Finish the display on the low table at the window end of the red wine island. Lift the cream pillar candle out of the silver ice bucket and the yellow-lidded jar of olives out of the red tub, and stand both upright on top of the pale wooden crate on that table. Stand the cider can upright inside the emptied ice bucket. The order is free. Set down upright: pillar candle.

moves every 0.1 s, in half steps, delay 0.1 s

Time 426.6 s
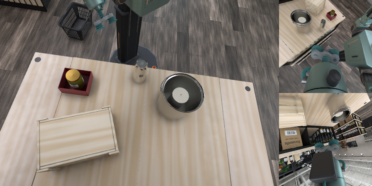C566 R483601351549570448577493563040e497549434 L616587418434568469451493587040e645574512

hold
R502502499
R508506490499496506500
R518516477498490511500e506502488
R533528464497484520500e507504485
R545540453494478526500e514506478
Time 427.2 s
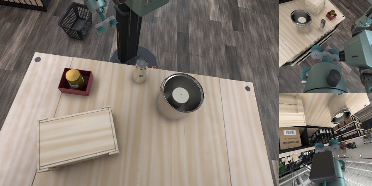C566 R486603348547572449574498567040e498550432 L616587418434568469451493587040e645574512

R559548444491470533500e519508472
R575556440489464537500e523512467
R589566439487458541500e529514465
R603570442486454542500e532516463
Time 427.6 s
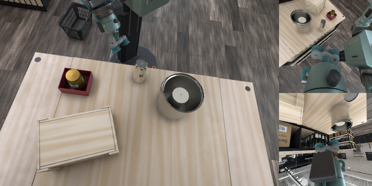C566 R499614335539581456554519582040e503552424 L616587418434568469451493587040e645574512

R615572448484450540500e532518463
R620572459483448539500e531520464
R626568470482448537500e530520466
R628564483483448534500e533522470
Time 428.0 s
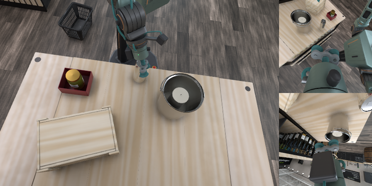C566 R524630324530587460512538592040e509557416 L616587418434568469451493587040e645574512

R623558497484450529500e529522472
R612548507484456523500e524518476
R599538511487462519500e521516481
R581530514489468515500e517514483
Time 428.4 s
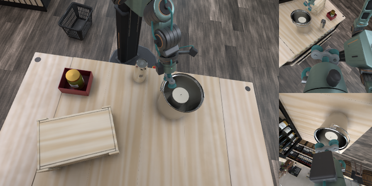C566 R550641322525588461472546584040e514561410 L616587418434568469451493587040e645574512

R562522515491474511500e514512488
R544514513493482507500e509508491
R525508507496490505500e504504495
Re500502497
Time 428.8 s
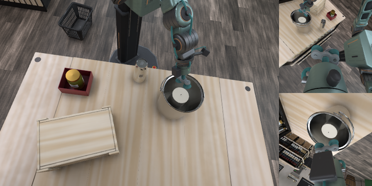C566 R562645324524588460454547576040e517563408 L616587418434568469451493587040e645574512

hold
hold
R500502500503500500500
R504516492512500506500
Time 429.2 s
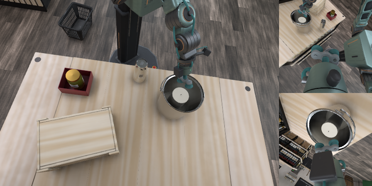C566 R562646324524588460454547575040e516563407 L616587418434568469451493587040e645574512

R508534484522500514500
R511556478530500518500
R509572479529500516500
R505568487519500513500
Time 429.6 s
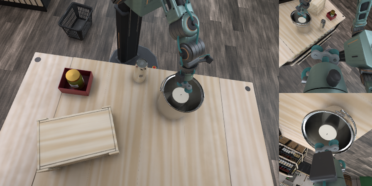C566 R564655321515596476450528582040e521573396 L616587418434568468451493587040e645574512

R502550496509500506500
R501532502504500502500
R501522504500500500460
R500516503
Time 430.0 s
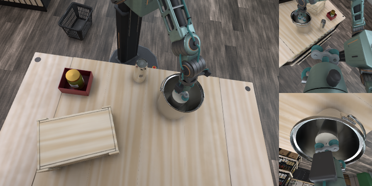C566 R565665320511598483449520584040e524578391 L616587418434568469451493587040e645574512

R500512500
hold
hold
hold
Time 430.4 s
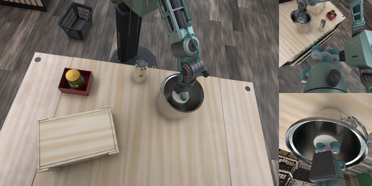C566 R565667320511598483449520583000e524579391 L616587418434568469451493587040e645574512

hold
R500498500 L500496500
R500486500e504486502 L500484500e500484500
R500468500e504468502 L499470498e500468500
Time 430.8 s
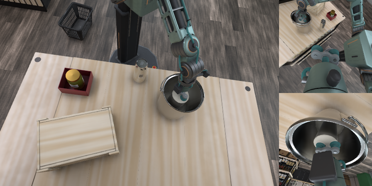C566 R565666320511598483449520584000e524578391 L616585418434568469451493587040e644573512

R500450500e501456502 L498456501e500458500
R498436504e496450505 L498446504e496454498
R498440504e495452503 L498450504e497456500
R498450501e498456501 L498458504e500458500
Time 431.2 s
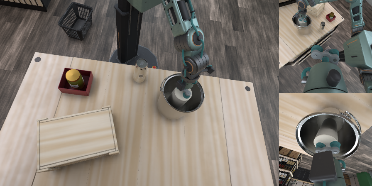C566 R565655320511598483449520583000e524568392 L616575418434568469451493587040e644563512

R500454500e500458500 L500458500e500458500
R500454500e500458500 L500458500e500460500
R500458500e500460500 L500462503e501462502
R500458503e500460500 L500462503e503462500
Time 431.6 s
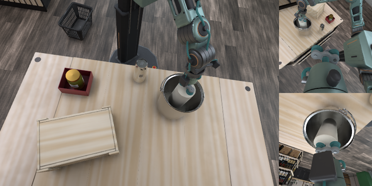C566 R565646320511598483449520584000e524559392 L616566418434568469451493587040e644554512

R498460504e502460499 L500466503e503462500
R498472501e503468498 L500478503e507470503
R498488501 L500492503
hold
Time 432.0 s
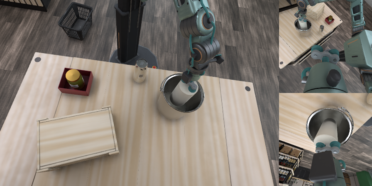C566 R565641320511598483449520583000e525553391 L616561418434568469451493587040e645548512

hold
hold
hold
R500472503500502500500
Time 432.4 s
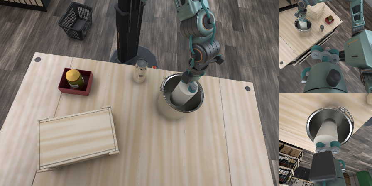C566 R565642320511598483449520583000e525553391 L616562418434568469451493587040e645548512

R500448503500504500500
R500420500500506500500
R497402500500506500500
R484394494499508498500
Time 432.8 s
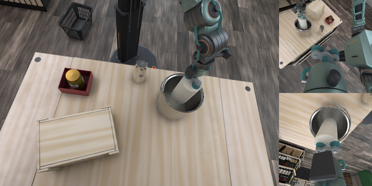C566 R565627320510598483452519586000e522548395 L616562418434568469451493587040e645548512

R466404487497510500500
R439434472498512501500
R415464459500516500500
R403490453500518500500
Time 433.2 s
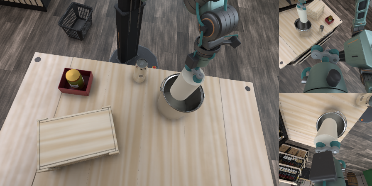C566 R552613315508598482460520590000e514544396 L616561418434568469451493587040e645548512

R401500453500518500500
R403502456500518500500
R403500456500518500500
R404500457500518500500
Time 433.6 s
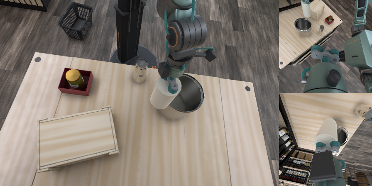C566 R531614305506598481473519594000e505545391 L616561418434568469451493587040e645548512

R401502457500518500500
R400504455498518501500
R402502454498518501500
R403502456500518500500
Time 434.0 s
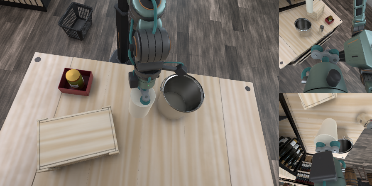C566 R509615295503598481486520597000e496548385 L616561418434568469451493587040e645548512

R403502456500518500500
R403504456498518501500
R404508457498518501500
R404516457500518500500
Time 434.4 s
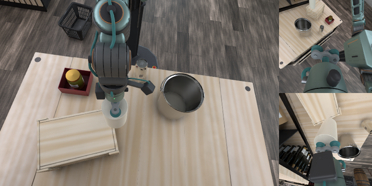C566 R488618286500598480500520598000e487556378 L616561418434568469451493587040e645548512

R410526458500516500500
R427540466500512500500
R448550478500508500500
R473542490497504500500
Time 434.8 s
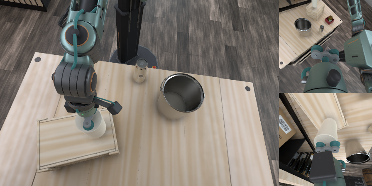C566 R471627278499598481509519598000e480567370 L616561418434568469451493587040e645548512

R494528499
R503518505500500500500
R503516505501500502530
R501510502500500500500
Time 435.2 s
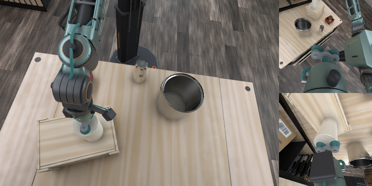C566 R470632278498598480510520597000e479569369 L616561418434568469451493587040e645548512

hold
L498500494
hold
hold
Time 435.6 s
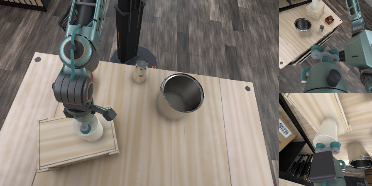C566 R470633278499598480510520597040e479569369 L616561418434568469451493587040e645548512

hold
R500482503493504500500
R497460507486506500500
R489450530476508500500e502418555
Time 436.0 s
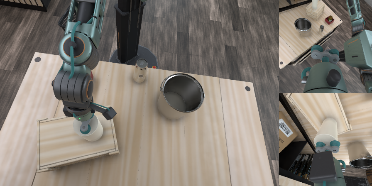C566 R470629278498597475512525596040e479565372 L616561418434568469451493587040e645548512

R477454558468510500500e496394581
R467480582465510503500
R461514594463510504500
R461536594466510504500
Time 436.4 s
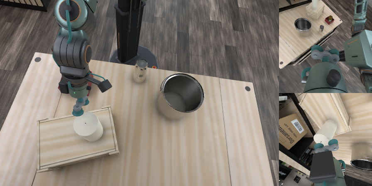C566 R464625294493587451518549585040e477544390 L616561419434568469451493587040e645548512

R461544591467510506500e512458552
R462546588467510506500e549474531
R466544590472512505500e565488513
R467540592483512504500e560500499
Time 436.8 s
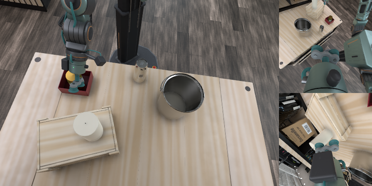C566 R456635314485573433521568570040e484538397 L616561418434568469451493587040e644548512

R462540593495512503500e530502498
R460542589501512502500e504500499
R459544588507510500500e509506491
R459548588520510498500e504508488
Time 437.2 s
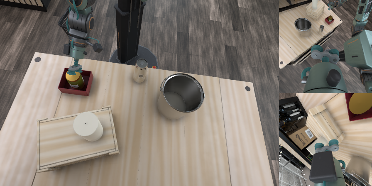C566 R448644334479572434526569567040e488538396 L616561418434568469451493587040e645548512

R463550583531512495500
R465556571533512491500
R467560557532510490500
R474556533526508489500
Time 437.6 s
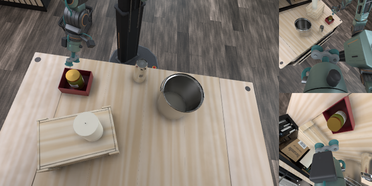C566 R441656350479586454535551578040e482541393 L616561418434568469451493587040e645548512

R484544509520508491500
R494524499
hold
R504498502500500500500
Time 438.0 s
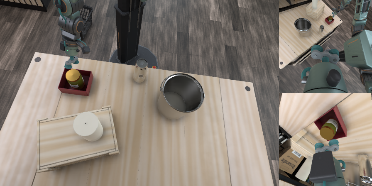C566 R439662351481591462540542581040e479544389 L616561418434568469451493587040e645548512

hold
R498498501
L497500500
R498510497505500497500
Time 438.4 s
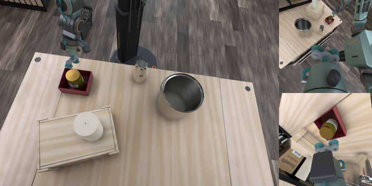C566 R439662352482591462540542581040e479544389 L616561418434568469451493587040e645548512

R500524493517500493500
R499540491525500490500
R498554490525500487500
R497556492522500489500
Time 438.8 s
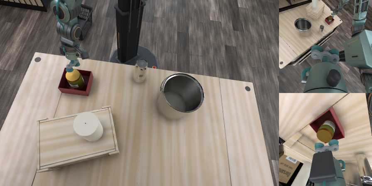C566 R439670350489596476543526586040e475550383 L616561418434568468451493587040e645548512

R499548496513498494500
R500534500505500497500
R501522502
R502514503500500500460
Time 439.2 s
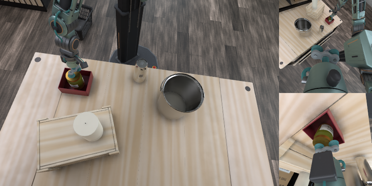C566 R438678349492598482544519588040e472556379 L616561418434568469451493587040e645548512

R501512502
R500510500
hold
R498500501
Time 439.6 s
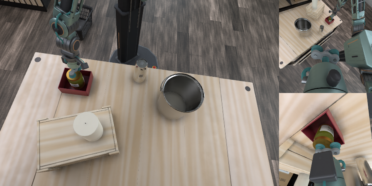C566 R439679349492598482543519588000e471557378 L616561418434568469451493587040e645548512

R498494501
R500476500
R500454500
R501434502
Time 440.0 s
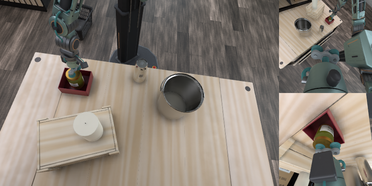C566 R438675349492598482543520588000e473554381 L616561418434568469451493587040e645548512

R502414503
R501416502
R500436500
R499462498
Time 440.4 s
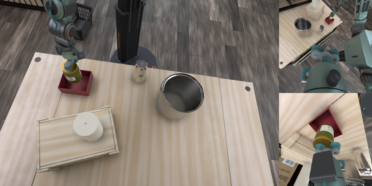C566 R439659350492598482543520588000e477544390 L616561418434568469451493587040e645548512

hold
R499496498
hold
hold
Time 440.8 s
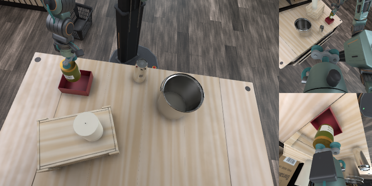C566 R438657349492598482544520588000e478543391 L616561418434568469451493587040e645548512

hold
hold
R500496503
hold
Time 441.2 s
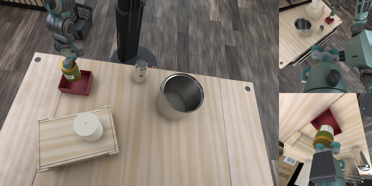C566 R439657349492598482544520588000e478543391 L616561418434568469451493587040e645548512

R501496502
hold
hold
R501476492504498499500
R502456479504496499500
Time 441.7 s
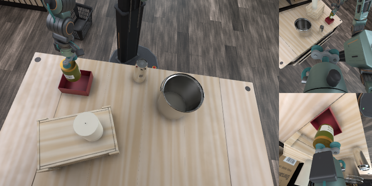C566 R439656349492598483543519588000e478542392 L616561418434568469451493587040e645548512

R504444451502494499500e516492508
R507444424500492500500e509502496
R511452404500490500500e498512484
R511462394502490499500
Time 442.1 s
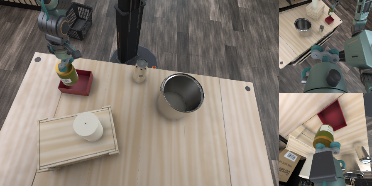C566 R440644334492598482538519590000e480542391 L616561418434568468451493587040e645548512

R511470390500490497500
R509476391499490498500
R510478393500490500500
R512478392500492500500
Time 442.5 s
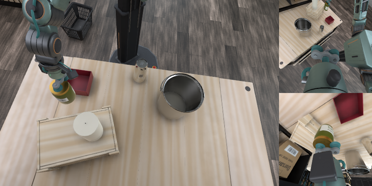C566 R441639310494598482532518593000e476551383 L616561418434568469451493587040e645548512

R513482390500490500500
R512490392499490498500
R509504398499492498500
R506518415499494498500
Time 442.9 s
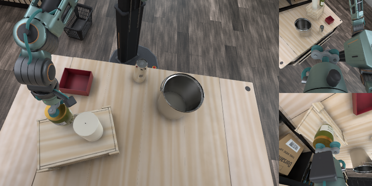C566 R444638286496598482526519595000e469568371 L616561418434568468451493587040e645548512

R503526449
R501526480
R502522499
R503518505498500501530
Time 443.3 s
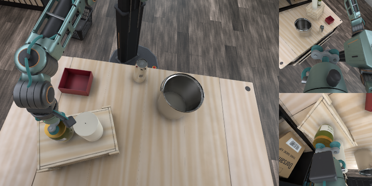C566 R443644279496598481525520595000e466579367 L616561418434568469451493587040e645548512

R502510506
hold
hold
hold
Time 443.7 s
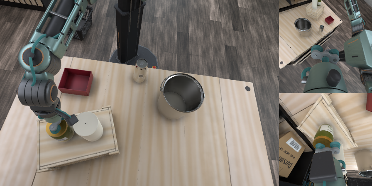C566 R444644279495598480525521595040e467579367 L616561418434568468451493587040e645548512

hold
hold
hold
hold
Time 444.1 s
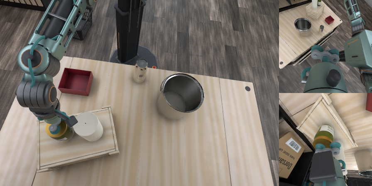C566 R444644279496598480525520595040e467579367 L616561419434568469451493587040e645548512

hold
hold
R498486501495496503500
R501458502486490505500
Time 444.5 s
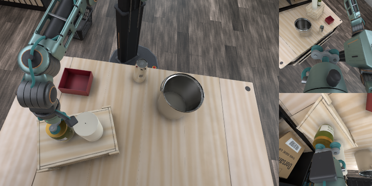C566 R444643279495598479523521595040e468578367 L616561418434568469451493587040e645548512

R506428505477488509500
R512408514469488512500e546408544
R525404529466488511500e563398558
R540416543465488510500
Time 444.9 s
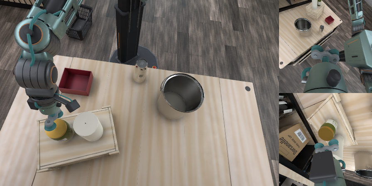C566 R447626282491591459512542590040e477559376 L616561418434568469451493587040e645548512

R556450559465488510500
R568488572467488509500
R573512576469488507500
R573522576472488505500
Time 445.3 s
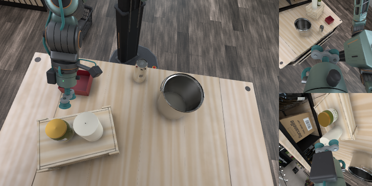C566 R461620296489576436500564576040e494542391 L616561418434568469451493587040e645548512

R573526576484488502500e559474549
R573526576494488499500e550480543
R573526576499486498500e542482542
R573526576502486499500
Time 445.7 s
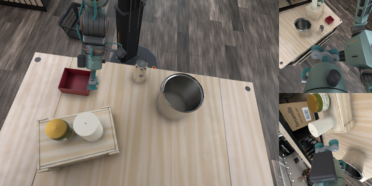C566 R477626312495570429493571570040e506537401 L616561418434568469451493587040e645548512

R573524576503486498500
R575524575502486496500
R576526576507484495500
R573526576515484497500
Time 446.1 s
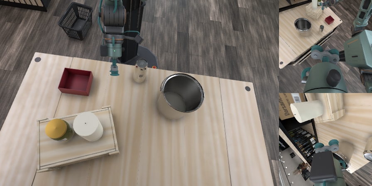C566 R494631328504571430486570570040e513535411 L616561418434568469451493587040e645548512

R572524574523484498500e534496542
R573526573532484500500e534498542
R573528573537486501500e530500535
R573532573538486502500
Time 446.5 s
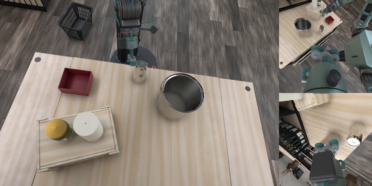C566 R510637344512584447478554581040e521534419 L616561418434568469451493587040e644548512

R568542565536484506500
R558550555535486507500
R540546533527488508500
R522538514519490506500
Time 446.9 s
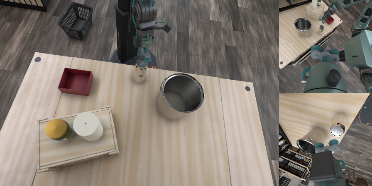C566 R523646355512595470468533589040e528537419 L616561418434568469451493587040e645548512

R508524504511494505500
hold
hold
hold
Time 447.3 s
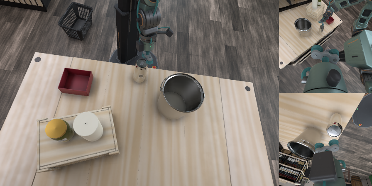C566 R524649355510596474465528589040e529539417 L616561418434568469451493587040e645548512

R495522496507502503500
R489546491513502505500
R490560490512502504500
R495560493506502501500
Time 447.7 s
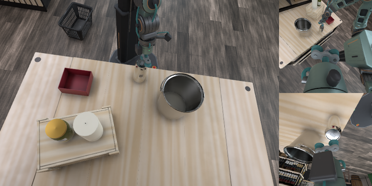C566 R522657354508598481465521592040e529543409 L616561418434568468451493587040e645548512

R497548500
R500528503498500501460
R501514504
R500508503500500500500
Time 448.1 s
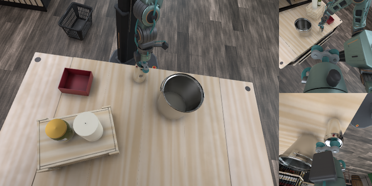C566 R522665354507598481466520592040e531548403 L616561418434568469451493587040e645548512

R500506500
R499504498
R499498498
R499488498
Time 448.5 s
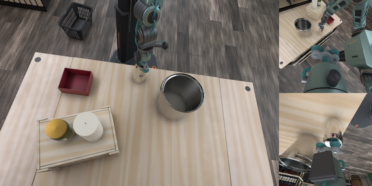C566 R522665354507598483465519592000e531548403 L616561418434568469451493587040e645548512

R499472498e498484521
R500454500
R500438503
R500432503
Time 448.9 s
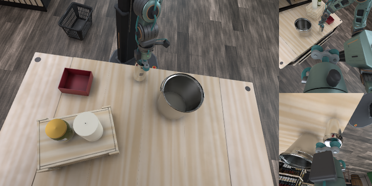C566 R522657354507598484466518592000e529543409 L616561418434568469451493587040e645548512

R500444500
R499462498
R499480498
hold
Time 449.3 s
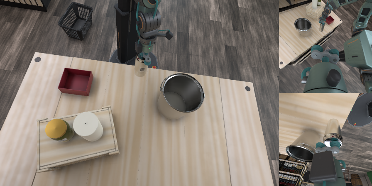C566 R522648354507598483466518592000e527539414 L616561418434568469451493587040e645548512

R500496500
R501496502494500499500
R501496502493500497500
hold
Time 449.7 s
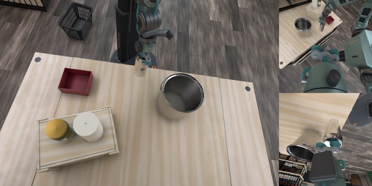C566 R522648354507598482466519592000e527539415 L616561418434568469451493587040e645548512

hold
hold
hold
R497496500
R497496500
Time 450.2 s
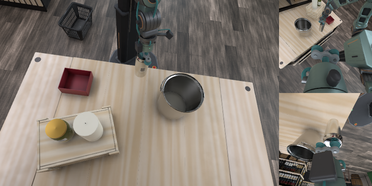C566 R522648354507598482466519592000e527539415 L616561418434568469451493587040e645548512

hold
hold
R500474500
R502446499494498499500
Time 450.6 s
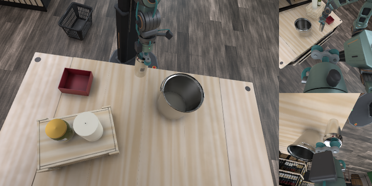C566 R522646354507598482466519592000e526538416 L616561418434568469451493587040e645548512

R507418495
R513402491495498496500e480474551
R523394481495496496500
R533398470494494499500
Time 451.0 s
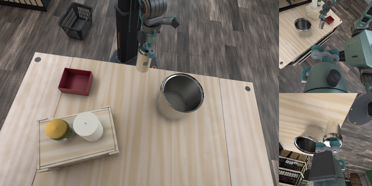C566 R524627351508598482464520591000e522532426 L616561418434568469451493587040e645548512

R549412455496494498500
R563428443496494498500
R574448435493492497500
R581468431495490496500
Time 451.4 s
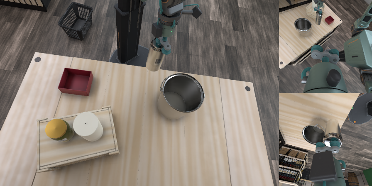C566 R537611340508598483459519589000e520532422 L616561418434568469451493587040e645548512

R584482429495490496500
R584492429495490496500
R584506429495492496500
R579524435495492496500
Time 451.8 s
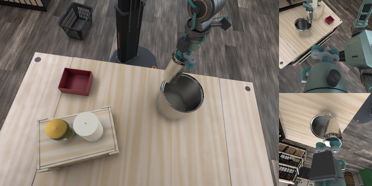C566 R555609324509598483454519586000e522541405 L616561418434568468451493587040e645548512

R562556449495492496500
R540586467
R521602485496496498500e540550470
R508606497e539546480
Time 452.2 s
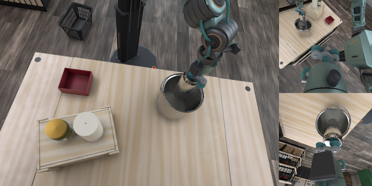C566 R564627315511598483450520584000e528553394 L616562418434568469451493587040e645548512

R500608503e535542480
R498608504e531542481
R498604504496498498500e528544480
R498596504e525544480
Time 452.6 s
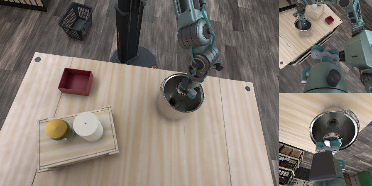C566 R565650315511598483449520584000e534563390 L616561418434568469451493587040e645549512

R497574502e520538483
R497548502
R498528504
R498520504500500500530
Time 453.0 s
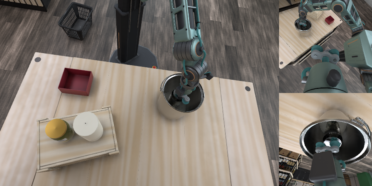C566 R565663315511598483449520583000e537570387 L616561418434568469451493587040e645548512

R498514504
hold
hold
hold
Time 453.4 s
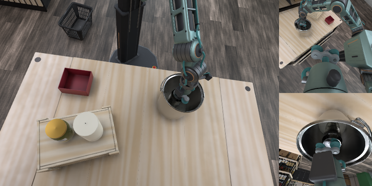C566 R565664315510598484449519584040e537571386 L616561418434568469451493587040e645549512

hold
hold
R497482500491502494500
R499456498482502488500
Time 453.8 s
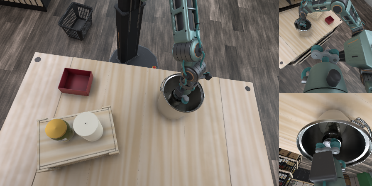C566 R565662315512597481449523583040e538569388 L616561418434568469451493587040e645549512

R497426500475500486500
R496404505470500482500
R489396520468500479500
R480400534468500479500e491426585
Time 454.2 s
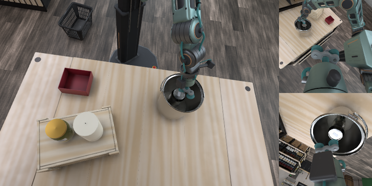C566 R564644317524589460454546576040e536554400 L616561418434568469451493587040e645548512

R469416546469500480500e487432590
R463434555470500482500e466432577
R467456550475500486500e464448557
R477474536483500490500
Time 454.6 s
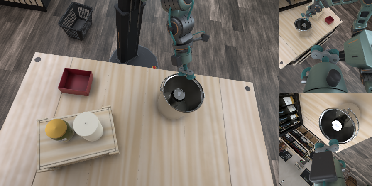C566 R557629328535574442461568563040e531540417 L616561418434568469451493587040e645548512

R488490518
R498498504499500498500
hold
hold
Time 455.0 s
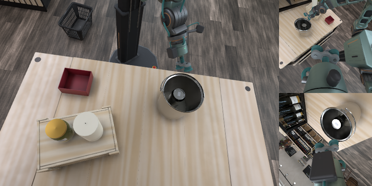C566 R556627330537571439463571560040e530538419 L616561418434568469451493587040e645548512

hold
hold
hold
hold
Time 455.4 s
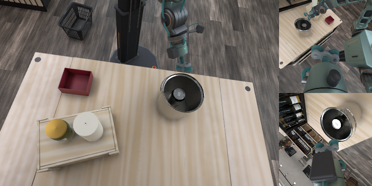C566 R555627330537571439463571560040e530538419 L616561418434568469451493587040e645548512

hold
hold
hold
hold
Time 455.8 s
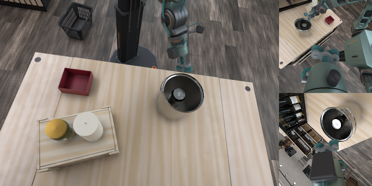C566 R556627330537571440463571560040e530538419 L616561418434568469451493587040e645548512

hold
hold
hold
hold
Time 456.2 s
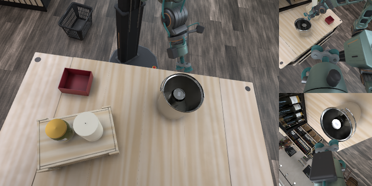C566 R556627330537571440463571560040e530538419 L616561418434568469451493587040e645548512

done
